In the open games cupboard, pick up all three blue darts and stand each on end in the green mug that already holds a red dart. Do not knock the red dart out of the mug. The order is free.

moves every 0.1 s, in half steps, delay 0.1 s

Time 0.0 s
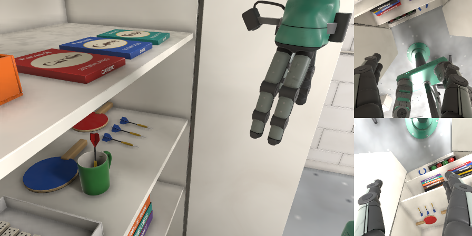C527 R571553409500600500437500422126t500425646i512574647m488574647e618475368 L540541332500600500563500578126t500575645i512426647m488426647e583478287

hold
R490508503501504502500t500506500i500494500m500494500
R477524508500508504500t500512500i500489500m500489500
R460544515499514507500i500489500m500489500
R443562520500520509500t500510499i500490499m500490499
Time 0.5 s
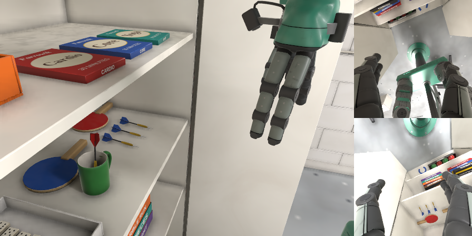C527 R567556411498600500434499425115t500433646i512566647m488566647e616476369 L540541332500600500563500578126t500575645i512426647m488426647e583478287

R427576526502524512500t500507500i500489500m500489500
R421584527501526515500t500506500i500489500m500489500
R418586529502528517500t500505500i500488500m500488500
R418586529502532517500t500506500i500489500m500489500
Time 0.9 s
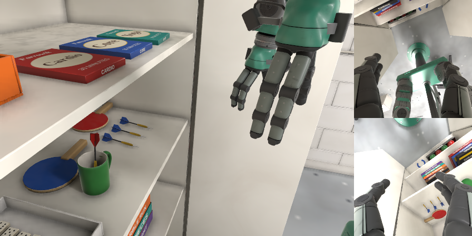C527 R553571415491600501423494436096t500442646i512555647m488555647e605482375 L540541332500600500563500578126t500575645i512426647m488426647e583478287

R414582531499538519500t500507500i500489500m500489500e437542527
R409574534496544523500t500508500i500488500m500488500e440544532
R405568538495552528500t500509500i500488500m500488500e448544538
R403564539490560533500t500509500i500488500m500488500e450546538
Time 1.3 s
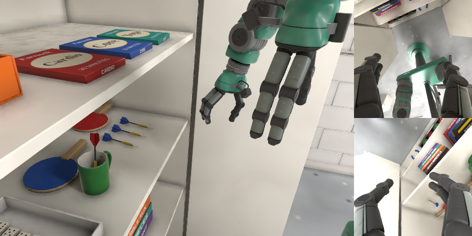C527 R534589422479598504410482460076t500449646i512542647m488542647e591491383 L540541332500600500563500578126t500575645i512426647m488426647e583478287

R401558540487566534500t500509500i500488500m500488500
R398552542484574538500t500509500i500495500m500495500
R396548543481580540500t500511500i500494500m500494500
R394542544479582541500t500512500
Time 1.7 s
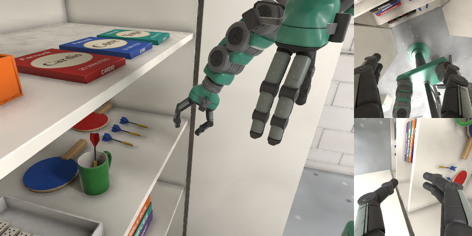C527 R509603432457590511412456517051t500461646i512529647m488529647e579502391 L540541332500600500563500578126t500575645i512426647m488426647e583478287

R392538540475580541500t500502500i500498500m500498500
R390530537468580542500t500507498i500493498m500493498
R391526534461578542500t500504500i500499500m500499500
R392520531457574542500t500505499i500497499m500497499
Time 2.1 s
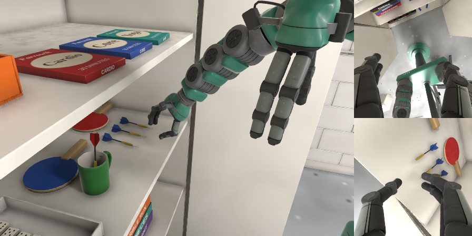C527 R485610441443579522454447571038t500469645i512524646m488524646e565513396 L540541332500600500563500578126t500575645i512426647m488426647e583478287

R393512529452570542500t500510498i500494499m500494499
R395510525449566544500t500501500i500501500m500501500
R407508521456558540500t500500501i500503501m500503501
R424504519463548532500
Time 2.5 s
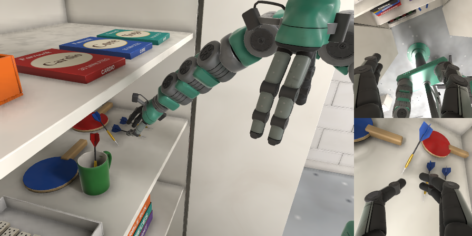C527 R462614447433570526511474596029t500476644i512521646m488521646e551525400 L540541332500600500563500578126t500575645i512426647m488426647e583478287

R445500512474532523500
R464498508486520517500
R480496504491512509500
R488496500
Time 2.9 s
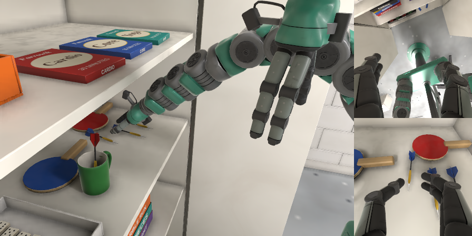C527 R452614449430565530534493594035t500474646i512525647m488525647e544532402 L540541332500600500563500578126t500575645i512426647m488426647e583478287

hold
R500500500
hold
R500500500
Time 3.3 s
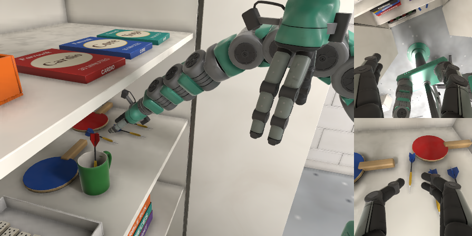C527 R451614449430564530535495593035t500474646i512525647m488525647e543532401 L540541332500600500563500578126t500575645i512426647m488426647e583478287

hold
hold
R481502508501502502500t500502500i500499500m500499500
R464506513501504502500t500501500
R456510515500504500500t500501500
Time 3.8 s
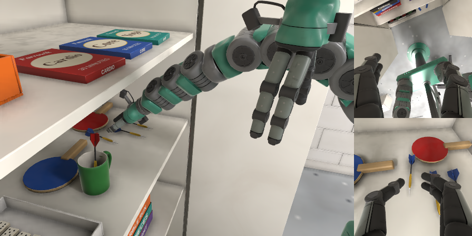C527 R449614450430564531536495593034t500474646i512525647m488525647e542533401 L540541332500600500563500578126t500575645i512426647m488426647e583478287

R450510516501506502500
R444510519501506502500
R442508518499504503500
R440510519499504503500
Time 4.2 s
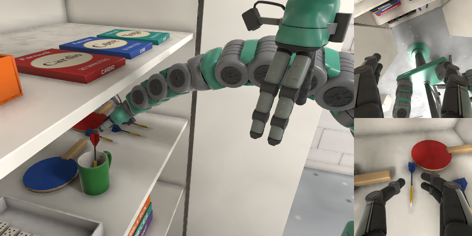C527 R438616454431564534540494591033t500475646i512524647m488524647e536543402 L540541332500600500563500578126t500575645i512426647m488426647e583478287

R442516518500506500500
R450526518497506495500
R466526516495504491500
R481528511496502489500
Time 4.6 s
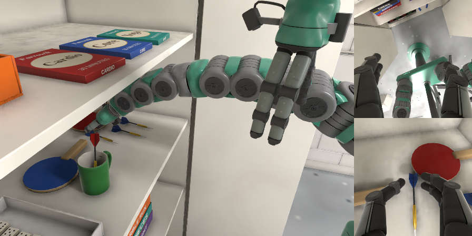C527 R426621458435567535544495590032t500475646i512524647m488524647e528553409 L540541332500600500563500578126t500575645i512426647m488426647e583478287

R489522508498500492500
R493518504497500495500
R496508502498500496500
hold
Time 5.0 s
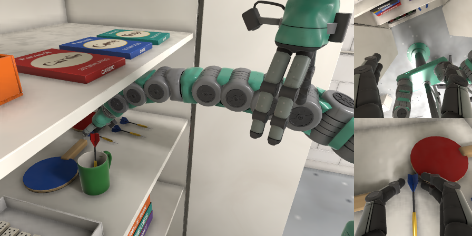C527 R424625460439572534544495590032t500475646i512524647m488524647e524561413 L540541332500600500563500578126t500575645i512426647m488426647e583478287

hold
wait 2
R500502500
Re495494496
hold
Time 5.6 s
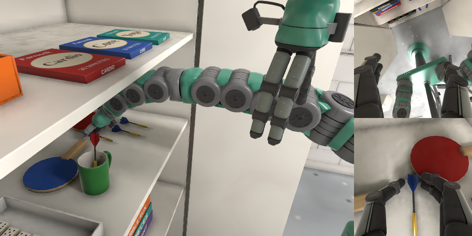C527 R424625460439572534544494590032t500475646i512524647m488524647e524562413 L540541332500600500563500578126t500575645i512426647m488426647e583478287

Re493490492
R498502501t500505500i500495500m500496500
R497500499m500495500
Rt500505500i500495500
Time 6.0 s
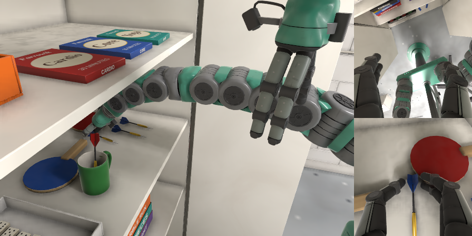C527 R424625460439572534543494590031t500476646i512524647m488524646e523560412 L540541332500600500563500578126t500575645i512426647m488426647e583478287

R497500499t500505500i500495500m500495500
Rt500505500i500495500m500495500
Rt500505500i500495500m500495500
Rt500501500i500499500m500494500
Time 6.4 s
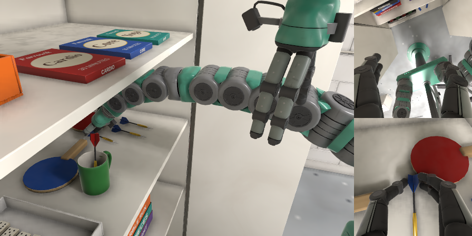C527 R424625460439572534544494590020t500482646i512518647m488521647e523560412 L540541332500600500563500578126t500575645i512426647m488426647e583478287

hold
Rm500494499
Rm500493499
R502494499499500503500
R507480496503500510500
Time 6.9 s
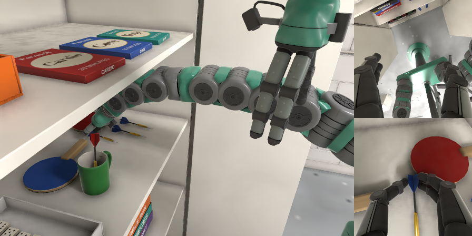C527 R424625460439572534543494590018t500482646i512518647m488516647e523560412 L540541332500600500563500578126t500575645i512426647m488426647e583478287

R513462491506500515500t500504499i500497499m500499500
R518452483507498517500t500508497i500494498m500497498
R522448470507498517500t500512495i500491497m500494497
R525438450508496519500t500512495m500492496
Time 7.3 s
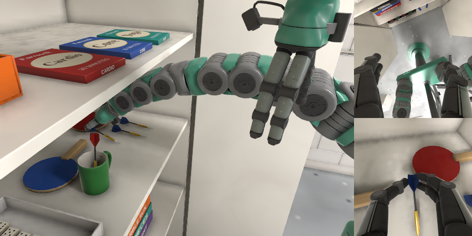C527 R426618457433564536543495590016t500483646i512517647m488515647e527551407 L540541332500600500563500578126t500575645i512426647m488426647e583478287

R527430433506496519500i500491497
R530426422506496519500t500509497i500494498m500490496
R530424418507496521500
R530426418507494521500
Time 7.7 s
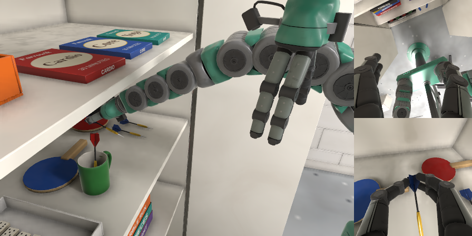C527 R433601441421550537541497591012t500485645i512514646m488515646e535535395 L540541332500600500563500578126t500575645i512426647m488426647e583478287

R532430417508494523500e546452438
R534434411507496526500
R533446407508496527500
R536458403509494529500 L500500500
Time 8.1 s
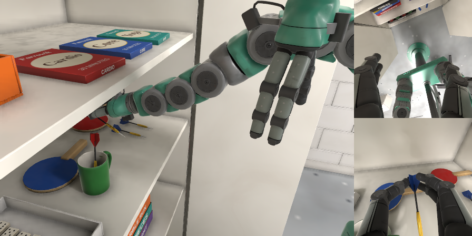C527 R441586422412532536538499592012t500485645i512514646m488515646e546524380 L540541332500600500563500578126t500575645i512426647m488426647e583478287

R537464400508494532500
R537468400509494534500
R533476409508496532500
R524482428507496526500e506516469
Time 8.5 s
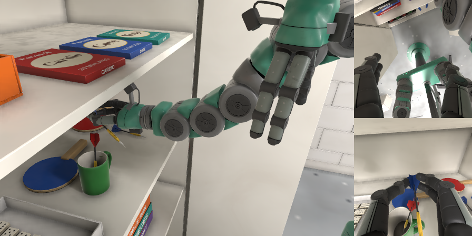C527 R450578400406508534534501594012t500485645i512514646m488515646e553523365 L540541332500600500563500578126t500575645i512426647m488426647e583478287

R517488448505496518500e504514491
R508492468502498512500e501510502
R504496482e500506504
R501498490502500504500e499504503
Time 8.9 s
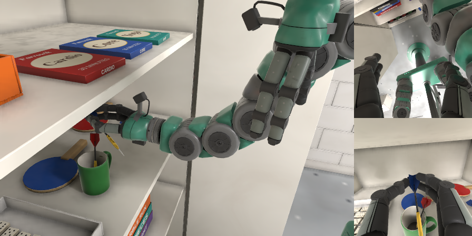C527 R453575391406496532532503595012t500485645i512514646m488515646e554526361 L540541332500600500563500578126t500575645i512426647m488426647e583478287

Re499502503
hold
hold
R500500500
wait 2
R499498510499486507500
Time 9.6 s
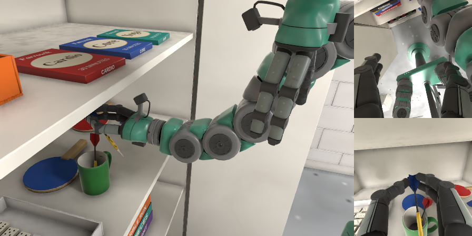C527 R453575390406494532532502595012t500485645i512514646m488515646e554526362 L540541332500600500563500578126t500575645i512426647m488426647e583478287

R497496520499472514500
R498498522501468518500
R497496515503468519500
R488500500507470521500
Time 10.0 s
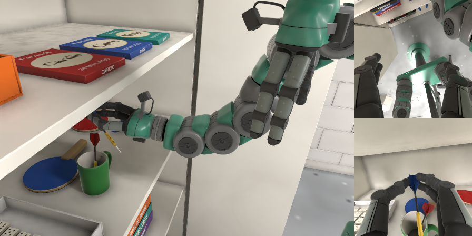C527 R453573392403486517517505598012t500485645i512514646m488515646e554530374 L540541332500600500563500578126t500575645i512426647m488426647e583478287

R481502481512474523500
R474498464518478524500e451558506
R472502456521482525500e447560495
R479520461519486522500e453564498
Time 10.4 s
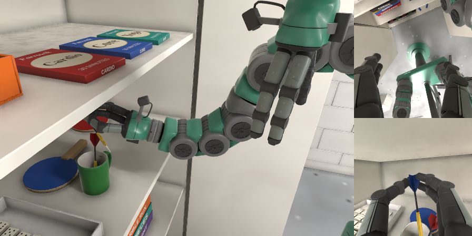C527 R449573388405470496497497600012t500485645i512514646m488515646e547540381 L540541332500600500563500578126t500575645i512426647m488426647e583478287

R488538470513488516500e462564505
R499560482508490507500e471564509
R510564493
R510562497503500501500i500495499m500489496
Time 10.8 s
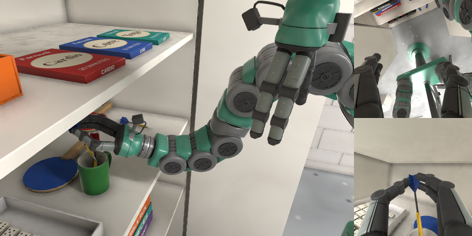C527 R446580382409461484489486598012t500485645i512514646m488515646e539553381 L540541332500600500563500578126t500575645i512426647m488426647e583478287

R505550497504502500500
R498542496507506501500
R494536497510512501500
R494530494510512501500
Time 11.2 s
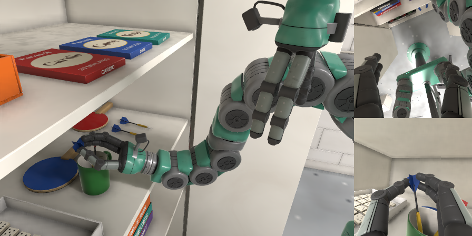C527 R448591381409461484490483598012t500485645i512514646m488515646e535563381 L540541332500600500563500578126t500575645i512426647m488426647e583478287

R496522497507510501500
R497512499
hold
hold
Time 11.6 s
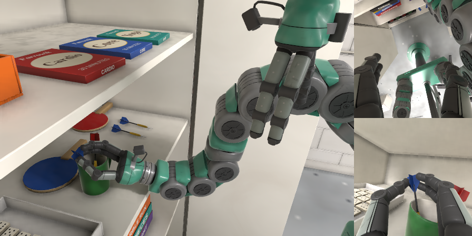C527 R446597380409461488497477597012t500485645i512514646m488515646e533567379 L540541332500600500563500578126t500575645i512426647m488426647e583478287

hold
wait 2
Rt500504499i500498499m500494498
R497500499t500499500i500499500m500499500
Ri500501500m500501500
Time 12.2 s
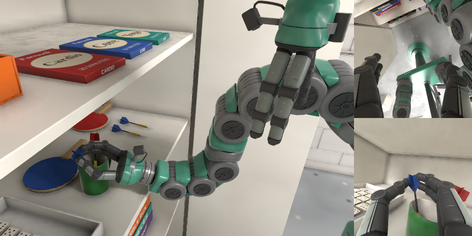C527 R446597380409461488497477597013t500485645i512514646m488515646e533567379 L540541332500600500563500578126t500575645i512426647m488426647e583478287

Rt500499500i500502500m500502500
Rt500499500i500503500m500503500
Rt500497500i500504500m500503500
Rt500491500i500510500m500508500
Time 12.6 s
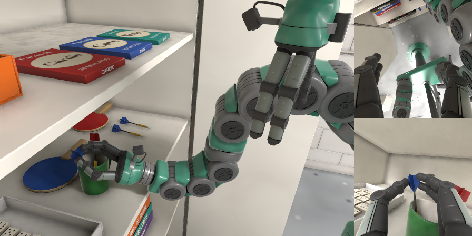C527 R446597380409461488497477597016t500483645i512515646m488517647e533567379 L540541332500600500563500578126t500575645i512426647m488426647e583478287

R504498500m500508500
R520494503500502496500t500493500m500506500
R537490505500504491500
R551490506500506487500
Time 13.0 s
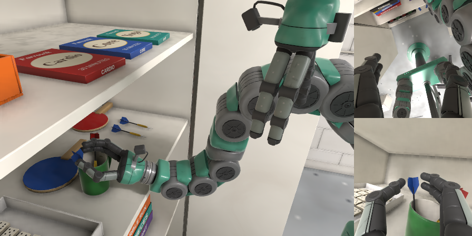C527 R447597380408462489497477597031t500476645i512523646m488524647e535565378 L540541332500600500563500578126t500575645i512426647m488426647e583478287

R555488513498506483500
R544496535495514482500
R531510561493522479500e532458505
R515520583491530475500
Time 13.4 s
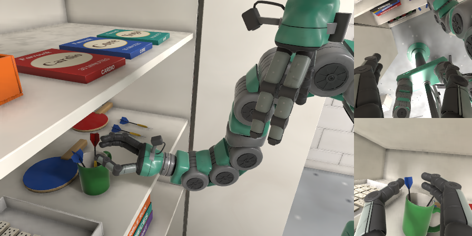C527 R459595385404473496502479598035t500473645i512525646m488526647e543554378 L540541332500600500563500578126t500575645i512426647m488426647e583478287

R503530598489536476500
R498534606488538474500
R497536608487538473500
R496532609486532469500e508466527
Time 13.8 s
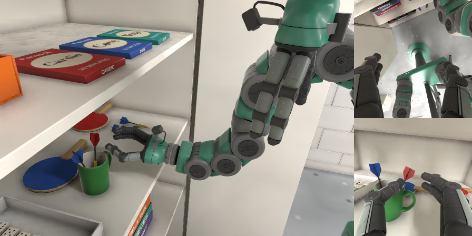C527 R460601406403491522523484596035t500473645i512525646m488526647e548548383 L540541332500600500563500578126t500575645i512426647m488426647e583478287

R492530611485526465500
R489528610483520461500
R489524606480514459500
R488522600477508458500
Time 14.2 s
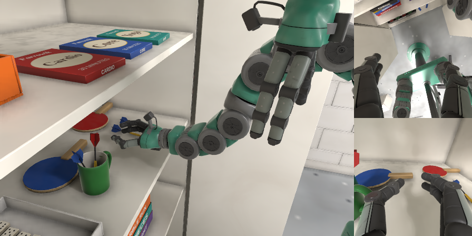C527 R459609430410518540538487592035t500473645i512525646m488526647e549541391 L540541332500600500563500578126t500575645i512426647m488426647e583478287

R487518594478504460500
R489514576482502467500
R492512561486500474500
R492512552487498475500
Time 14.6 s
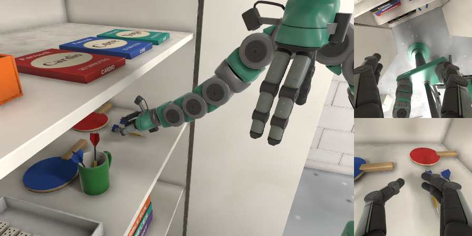C527 R456614450420547538538491592035t500473645i512525646m488526647e551534406 L540541332500600500563500578126t500575645i512426647m488426647e583478287

R491508550488500477500
R491506550489502481500
R493510545489500481500
R496510534491500484500
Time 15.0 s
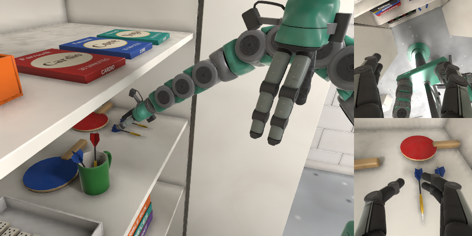C527 R455616461430564532536493593035t500473645i512525646m488526647e552537417 L540541332500600500563500578126t500575645i512426647m488426647e583478287

R498504522495500491500
R497500511
L500500500
hold
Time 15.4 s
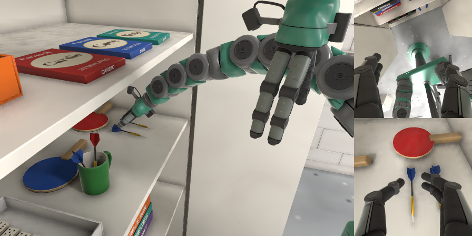C527 R455618467435570528535495594035t500473645i512525646m488526647e549541419 L540541332500600500563500578126t500575645i512426647m488426647e583478287

hold
hold
R484512504499500494500m500499500
R472522506497500490500t500504499i500498499m500497499
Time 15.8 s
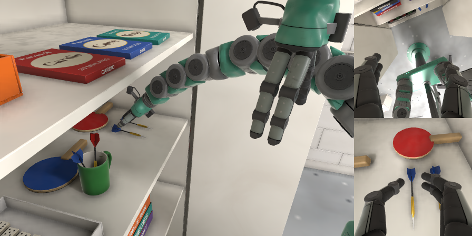C527 R454618467435570528535495593035t500473645i512525646m488526647e549541418 L540541332500600500563500578126t500575645i512426647m488426647e583478287

R467526506497500490500t500502500i500499500m500498500
R472524506497500490500t500503499i500498500m500497499
R480520504496500493500t500499500i500500501m500500501
R489518504497500495500m500501500
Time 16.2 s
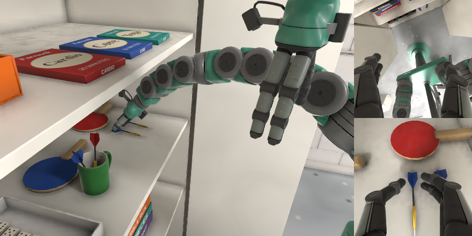C527 R448623468440576526534495594031t500476645i512524646m488524646e539549416 L540541332500600500563500578126t500575645i512426647m488426647e583478287

Rm500501500
R497502499
hold
R500502500
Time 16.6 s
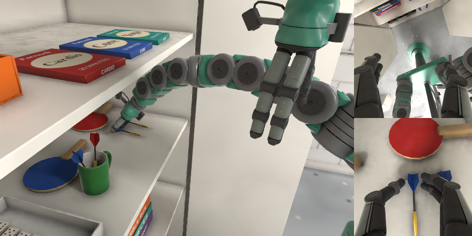C527 R447625469442577525534495594032t500475645i512524647m488524646e536551415 L540541332500600500563500578126t500575645i512426647m488426647e583478287

hold
R500502500
Rt500504501i500494500m500496501
R498502501
Rt500504500m500495500
Rt500506500i500494500m500494500
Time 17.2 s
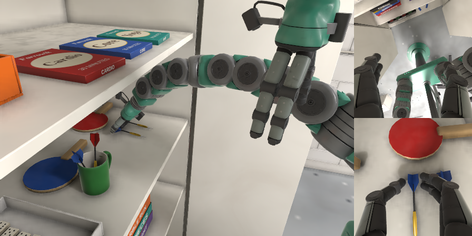C527 R447625469442577525534495594028t500477646i512521647m488523647e536551415 L540541332500600500563500578126t500575645i512426647m488426647e583478287

Rt500506500i500494500m500494500
Ri500494500
Rt500500499i500499500m500494500
Rt500499499i500499499m500493499
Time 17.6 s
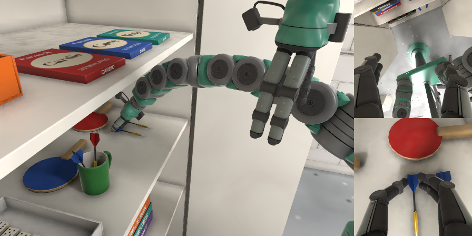C527 R447625469442577525534495594019t500482646i512517648m488519647e536551415 L540541332500600500563500578126t500575645i512426647m488426647e583478287

Rm500493499
Rm500493499
R504494498502500504500m500494499
R511478494503500510500m500494500
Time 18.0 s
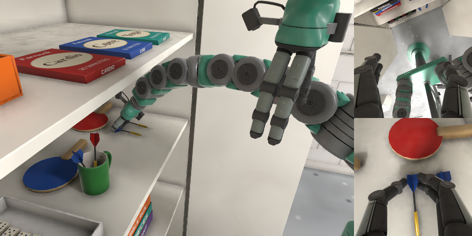C527 R447625469442577525534495594019t500480645i512517647m488515647e536552415 L540541332500600500563500578126t500575645i512426647m488426647e583478287

R516462487503498514500t500502499i500498499m500499499
R516450480505496518500t500507498i500495498m500497498
R514450458503492519500t500511497i500492498m500494497
R507440430501488518500t500511496i500492497m500492497
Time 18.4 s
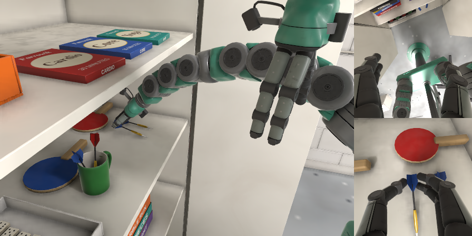C527 R449618466434570527534495594017t500480645i512516646m488513647e545544416 L540541332500600500563500578126t500575645i512426647m488426647e583478287

R505438413501486518500i500491497
R506436406499484519500m500491497
R506436401499484519500
R505438400500484521500m500492497
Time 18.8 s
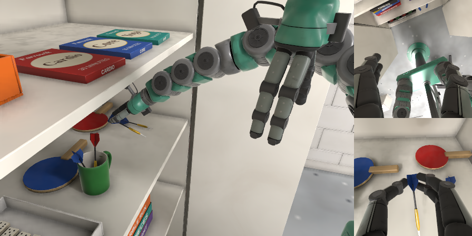C527 R450606451424561522526497596015t500482645i512515646m488513646e557533414 L540541332500600500563500578126t500575645i512426647m488426647e583478287

R504436398500486525500
R503444396501488527500
R504448393501492531500
R504452393501496536500e526508477
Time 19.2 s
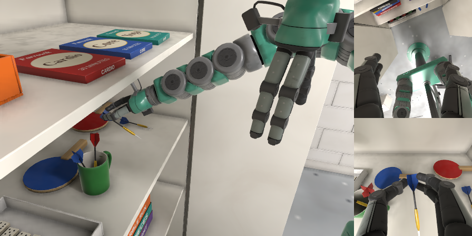C527 R451592429413547515517500599015t500482645i512515646m488512647e567527410 L540541332500600500563500578126t500575645i512426647m488426647e583478287

R504454393502498538500e512512468
R503460392504500537500e501524468
R503466405502502533500e493530470
R503474426501500527500e488526474
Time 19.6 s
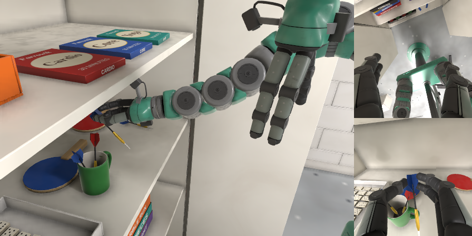C527 R452580402403520514515502599015t500482645i512515646m488512647e570529403 L540541332500600500563500578126t500575645i512426647m488426647e583478287

R500482450503500521500
R499490469502500512500
R499496482501500506500
R499498494500500504500
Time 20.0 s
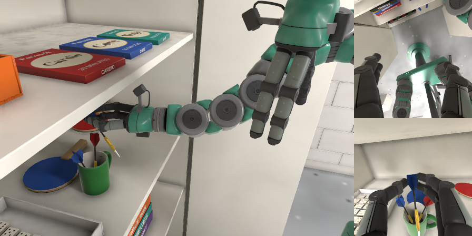C527 R453575390401505515515503599015t500482645i512515646m488512647e568533398 L540541332500600500563500578126t500575645i512426647m488426647e583478287

hold
hold
hold
hold
R485498494509508504500
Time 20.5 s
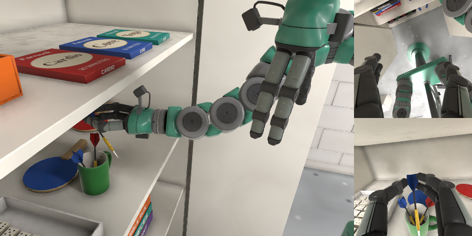C527 R453575389401503515515503599015t500482645i512515646m488512647e568533398 L540541332500600500563500578126t500575645i512426647m488426647e583478287

R470496487518514508500
R461498483524518510500
R460500481526522511500
R463508479526522511500
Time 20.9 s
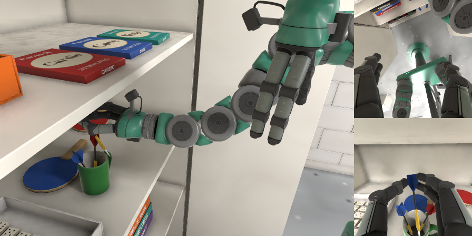C527 R447574388403496523523493597015t500482645i512515646m488512647e559534389 L540541332500600500563500578126t500575645i512426647m488426647e583478287

R468524479525520512500
R480548484518514508500
R494564489513508507500
R501570493507504505500
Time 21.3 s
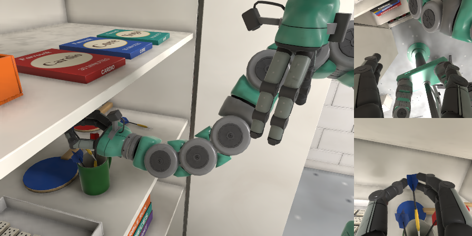C527 R441577384407485533536480591015t500482645i512515646m488512647e545543375 L540541332500600500563500578126t500575645i512426647m488426647e583478287

R502560495504502503500
R501546497
R500536500503500501500
R500526500
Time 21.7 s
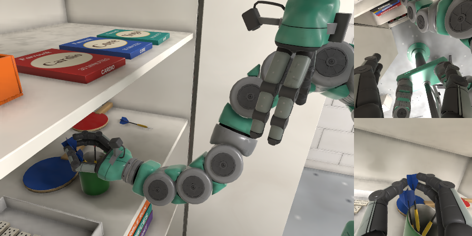C527 R441591383408481535539476589015t500482645i512515646m488512647e539554373 L540541332500600500563500578126t500575645i512426647m488426647e583478287

R501520502
R500512500t500507498i500497499
Rt500505499i500500501
hold
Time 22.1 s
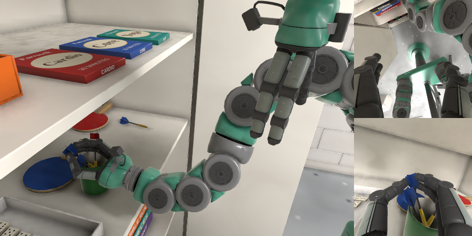C527 R441596383408480535539475589012t500483644i512511645m488514647e538558373 L540541332500600500563500578126t500575645i512426647m488426647e583478287

Rt500507498i500499500m500490496
Rt500506498m500492497
R499500503t500502499m500497499
Rt500499500i500501500m500501500
Rt500498500i500502500m500501500
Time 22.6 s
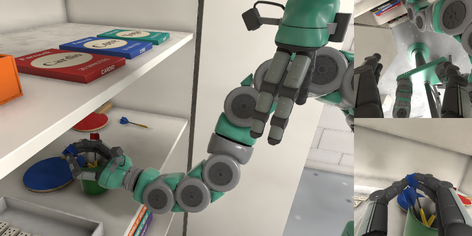C527 R441596383408481535539475589013t500483645i512511645m488514647e538558373 L540541332500600500563500578126t500575645i512426647m488426647e583478287

Rt500498500i500503500m500502500
Rt500498500i500503500m500502500
Rt500494500i500508501m500507500
Rt500490500i500511501m500510499
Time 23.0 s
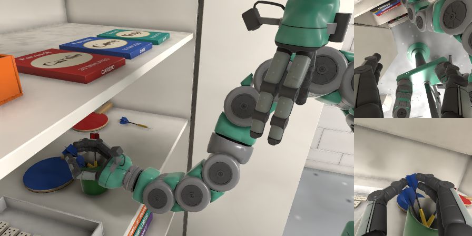C527 R441596383408481535539476589017t500480645i512513645m488516647e538558373 L540541332500600500563500578126t500575645i512426647m488426647e583478287

R499498498t500489500i500510501
R499480498498502496500t500495500
R502460499496502493500t500501500m500502500
R503444501493502490500t500504500i500502500
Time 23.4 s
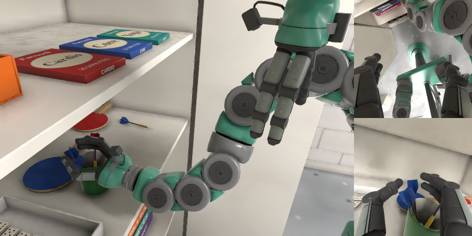C527 R441595383408482535539476589038t500469645i512524647m488525647e538556372 L540541332500600500563500578126t500575645i512426647m488426647e583478287

R502440508492502489500
R508454536491500484500
R516472567490496478500
R521496593488494474500
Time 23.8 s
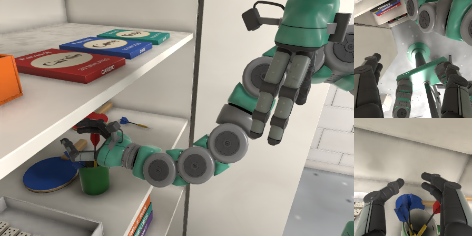C527 R442584386408492537538477590035t500473645i512525647m488526647e546543376 L540541332500600500563500578126t500575645i512426647m488426647e583478287

R525510609488492474500e555460589
R526516615487492473500
R526522615489492472500
R525524616487494473500
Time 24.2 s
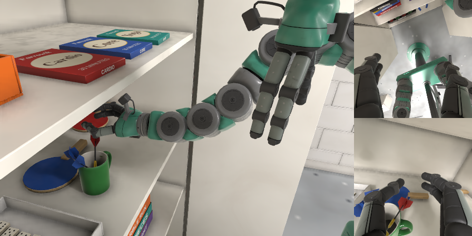C527 R447585409406513533530479593035t500473645i512525647m488526647e558534394 L540541332500600500563500578126t500575645i512426647m488426647e583478287

R522526616486496474500
R520532612486498474500
R518538613486502474500
R517548607486506474500
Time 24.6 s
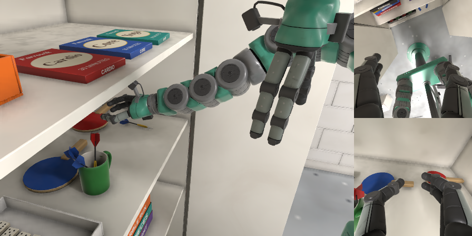C527 R451591431409531528523482596035t500473645i512525647m488525647e566532411 L540541332500600500563500578126t500575645i512426647m488426647e583478287

R514550602487510475500
R511550603488512477500
R510556602485514476500
R510554597486514478500
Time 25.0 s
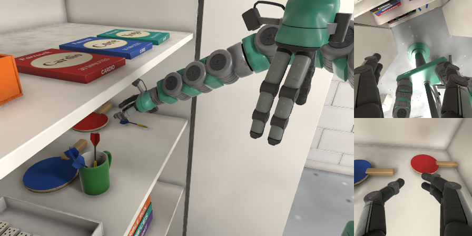C527 R455604457419552527526489596035t500473645i512525647m488526647e563535419 L540541332500600500563500578126t500575645i512426647m488426647e583478287

R508552591489512479500
R506540574490510482500
R505532554492508486500
R504520537496506493500
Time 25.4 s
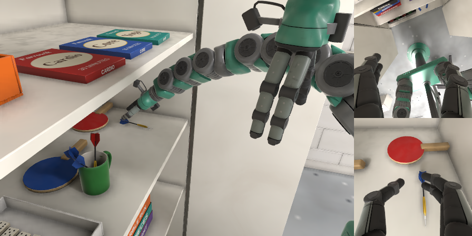C527 R457615476431567527532494595035t500473645i512525647m488526647e553542425 L540541332500600500563500578126t500575645i512426647m488426647e583478287

R503514521500504496500
R501504511501502497500
hold
hold
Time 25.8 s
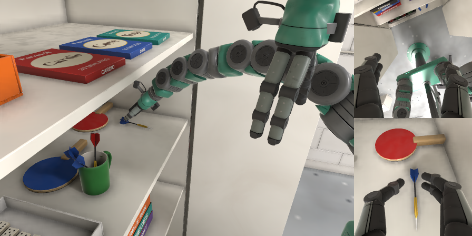C527 R458618482435570528534495594035t500473645i512525647m488526647e550545426 L540541332500600500563500578126t500575645i512426647m488426647e583478287

hold
hold
R489512508498500496500i500499500m500499500e477524495
R476522515495500491500t500504499i500496499m500496499
R473530513496502489500t500501500i500499500m500499500
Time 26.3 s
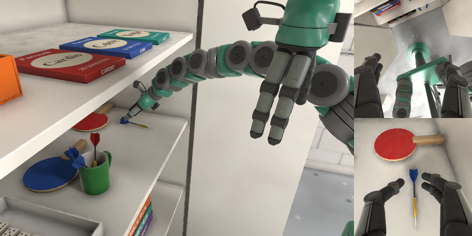C527 R457619483435571528534495594035t500473645i512525647m488525647e548547426 L540541332500600500563500578126t500575645i512426647m488426647e583478287

R476524511497502490500t500504499i500496499m500496499
R483522507498500492500t500500501i500501501m500501501
R490516503499500494500i500501500m500501500
hold
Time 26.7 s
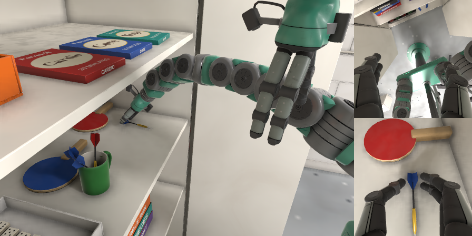C527 R453624485441577526534495594029t500476645i512523646m488523646e538556425 L540541332500600500563500578126t500575645i512426647m488426647e583478287

R498504501
hold
hold
Rt500503500i500498500m500499501
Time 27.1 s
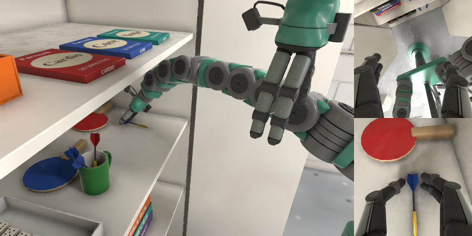C527 R452625486443578526535495594032t500475646i512524646m488524646e537558425 L540541332500600500563500578126t500575645i512426647m488426647e583478287

Rt500505500i500496501m500496501
R498502501t500505500
Rt500505500i500495500m500495500
Rt500505500i500494500m500494500
Rt500505500i500494500
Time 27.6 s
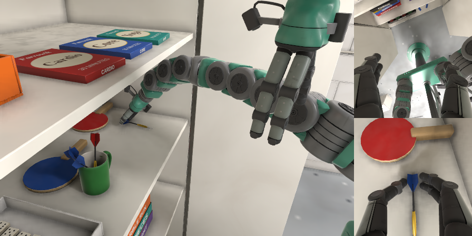C527 R452625486443578526535494594024t500480646i512521647m488521647e537558425 L540541332500600500563500578126t500575645i512426647m488426647e583478287

Rt500503500i500494500m500494500
Rt500500499i500500499m500494499
Ri500500499m500493500
R501500497
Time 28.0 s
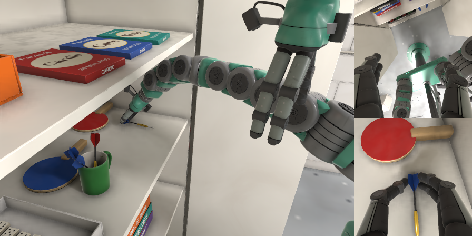C527 R452625486443578526535494594018t500483646i512518648m488518647e537558425 L540541332500600500563500578126t500575645i512426647m488426647e583478287

R507486496502500508500m500494500
R512468493504500516500m500496499
R516456480505498518500t500504499i500496499m500496498
R514452463506498519500t500508497i500493498m500494497
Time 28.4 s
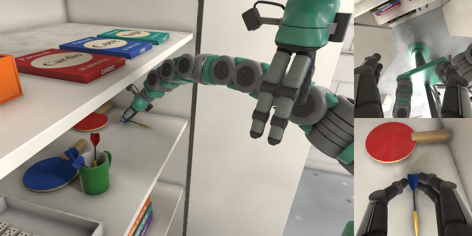C527 R453622485438574527535495594018t500481645i512518647m488514648e541553425 L540541332500600500563500578126t500575645i512426647m488426647e583478287

R508458443507498521500t500512496i500491497m500492496
R502462424507498521500t500511496
R499458414505498522500
R499456410506498524500m500492497
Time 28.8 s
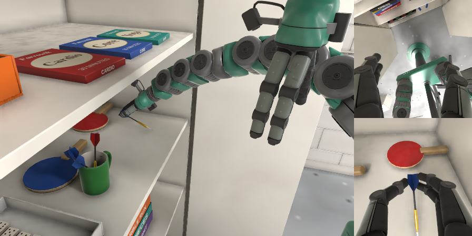C527 R455613476428563530535495594015t500483645i512517646m488513647e554541422 L540541332500600500563500578126t500575645i512426647m488426647e583478287

R499456405506498524500
R498452396505498527500
R497452394505498527500e529486466
R495452391507498526500e519486460
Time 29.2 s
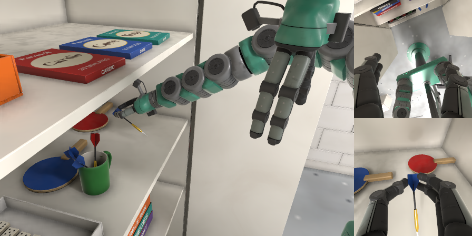C527 R454603455418547532535496594015t500483645i512517646m488513647e563535416 L540541332500600500563500578126t500575645i512426647m488426647e583478287

R496454388506496524500e514492458
R496452388504496525500e508494457
R497456390503498523500e501494452
R496460388502498520500
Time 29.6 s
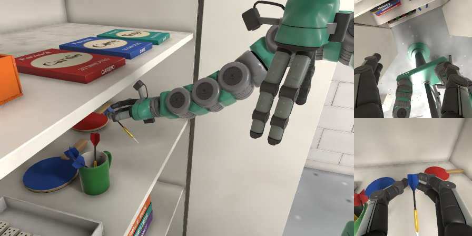C527 R453590428410527533534499594015t500483645i512517646m488513647e566532406 L540541332500600500563500578126t500575645i512426647m488426647e583478287

R495458391503498519500
R497462390503498519500
R496464400503498519500
R497472420501498515500
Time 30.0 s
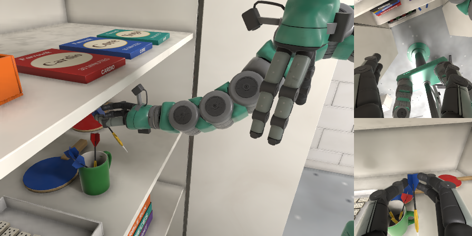C527 R453580403406513533533502594015t500483645i512517646m488513647e564530393 L540541332500600500563500578126t500575645i512426647m488426647e583478287

R498480437501498511500t500509497m500493498
R497488461501498506500t500507497i500494498m500495498
R498492480502500504500
R501494493t500507498
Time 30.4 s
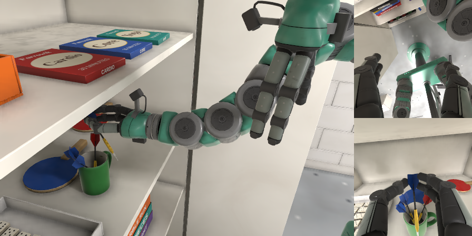C527 R452575389405505532532503595015t500483645i512517646m488513647e562530386 L540541332500600500563500578126t500575645i512426647m488426647e583478287

R499498498501500502500
hold
R500500500
hold
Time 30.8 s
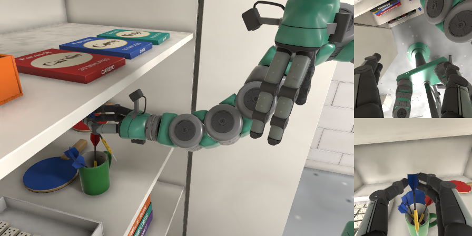C527 R452575388405503532532503595015t500483645i512517646m488513647e562530385 L540541332500600500563500578126t500575645i512426647m488426647e583478287

hold
R496498497506490506500
R493498495511478512500
R493498492515474515500
R493498492516472516500e493524538
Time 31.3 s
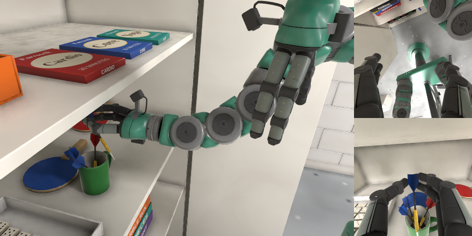C527 R452574388404499527527501596015t500483645i512517646m488513647e562533388 L540541332500600500563500578126t500575645i512426647m488426647e583478287

R493496492516472516500e491522537
R493496492518472516500
R492498493518472516500
R492502493516472516500
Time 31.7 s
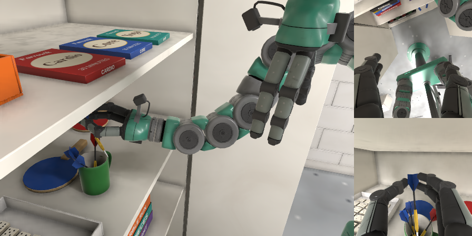C527 R450573385401484503505489599015t500483645i512517646m488513647e560537396 L540541332500600500563500578126t500575645i512426647m488426647e583478287

R495514491516472516500
R500532491513474516500
R505554493509482513500t500509496m500494498
R509568495506488511500t500507497m500495499
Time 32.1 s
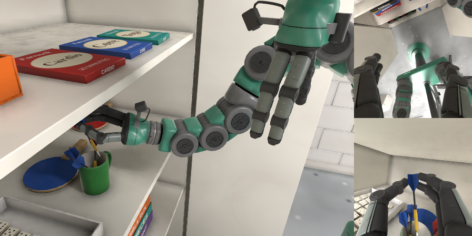C527 R449576383405474481487478597015t500483645i512517646m488513647e554545404 L540541332500600500563500578126t500575645i512426647m488426647e583478287

R510572497503492510500t500508497
R508560498502494508500t500507498
R505550497502496504500
R502536499
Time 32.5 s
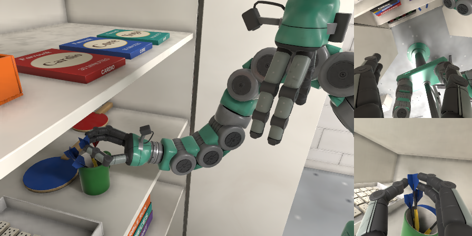C527 R451591382409468473482473595015t500483645i512517647m488514647e547559408 L540541332500600500563500578126t500575645i512426647m488426647e583478287

R500530500
R500522500500500500500
R500510500
Rt500507497m500492497
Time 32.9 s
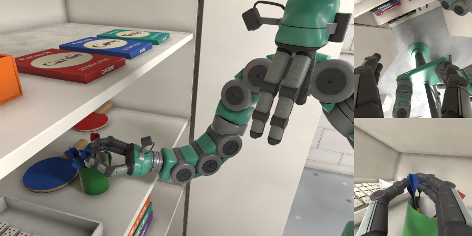C527 R451597381409468472481473594013t500484645i512514646m488514648e545565408 L540541332500600500563500578126t500575645i512426647m488426647e583478287

hold
hold
Rt500503499i500498500m500496499
R497500499t500499500i500499500m500499500
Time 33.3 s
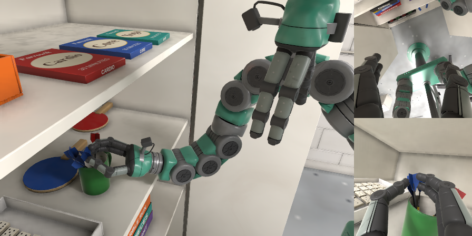C527 R451597382409468472481473594012t500485645i512514646m488514647e545565408 L540541332500600500563500578126t500575645i512426647m488426647e583478287

Ri500501500m500501500
Rt500498500i500502500m500502500
Rt500498500i500503500m500503500
Rt500497500i500504500m500503500
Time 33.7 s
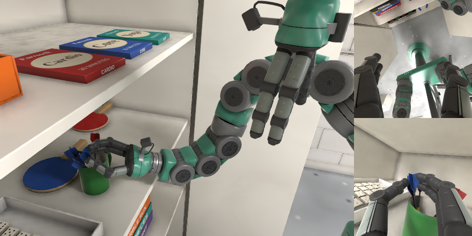C527 R451597381409468472481473594015t500483645i512515646m488516648e544565408 L540541332500600500563500578126t500575645i512426647m488426647e583478287

Rt500492500i500509500m500510499
R503498501t500486501i500515501m500514499
R516488505497500495500t500482501i500519501m500518499
R531476511496502489500t500481500i500520500m500519499
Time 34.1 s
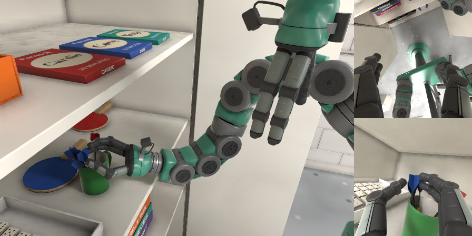C527 R451597381409468472481473594031t500476645i512523646m488524647e545565408 L540541332500600500563500578126t500575645i512426647m488426647e583478287

R541468512496502484500t500483500i500518500m500517500
R546460514495502482500i500511500
R557452517491500480500i500506500
R563446520489496476500
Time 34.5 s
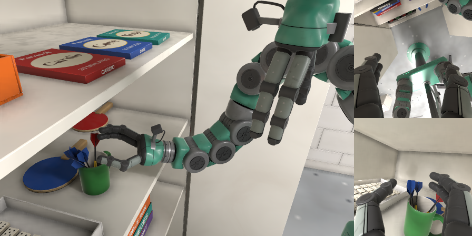C527 R460591384406477475480479596072t500455646i512544647m488543647e556552410 L540541332500600500563500578126t500575645i512426647m488426647e583478287

R569440522487494473500
R571438523486494474500
R562448521488494477500
R545462516492496481500
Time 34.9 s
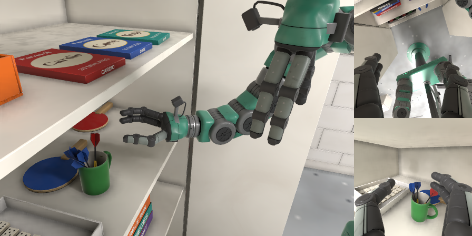C527 R473580388404490475475490596075t500453646i512546647m488545647e579533413 L540541332500600500563500578126t500575645i512426647m488426647e583478287

R531474511496496489500
R517484507496498493500
R508492502
hold
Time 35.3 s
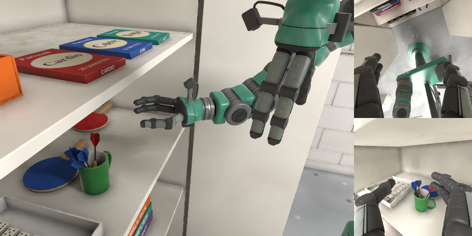C527 R482573391404500472472499596076t500453646i512546647m488545647e590524413 L540541332500600500563500578126t500575645i512426647m488426647e583478287

hold
hold
hold
hold
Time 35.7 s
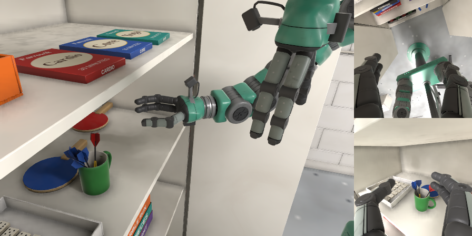C527 R483572391404501472472500596076t500453646i512546647m488545647e591524413 L540541332500600500563500578126t500575645i512426647m488426647e583478287

hold
hold
hold
hold
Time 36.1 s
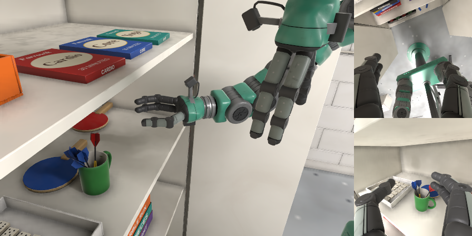C527 R483572391404501472472500596076t500453646i512546647m488545647e591524413 L540541332500600500563500578126t500575645i512426647m488426647e583478287

done
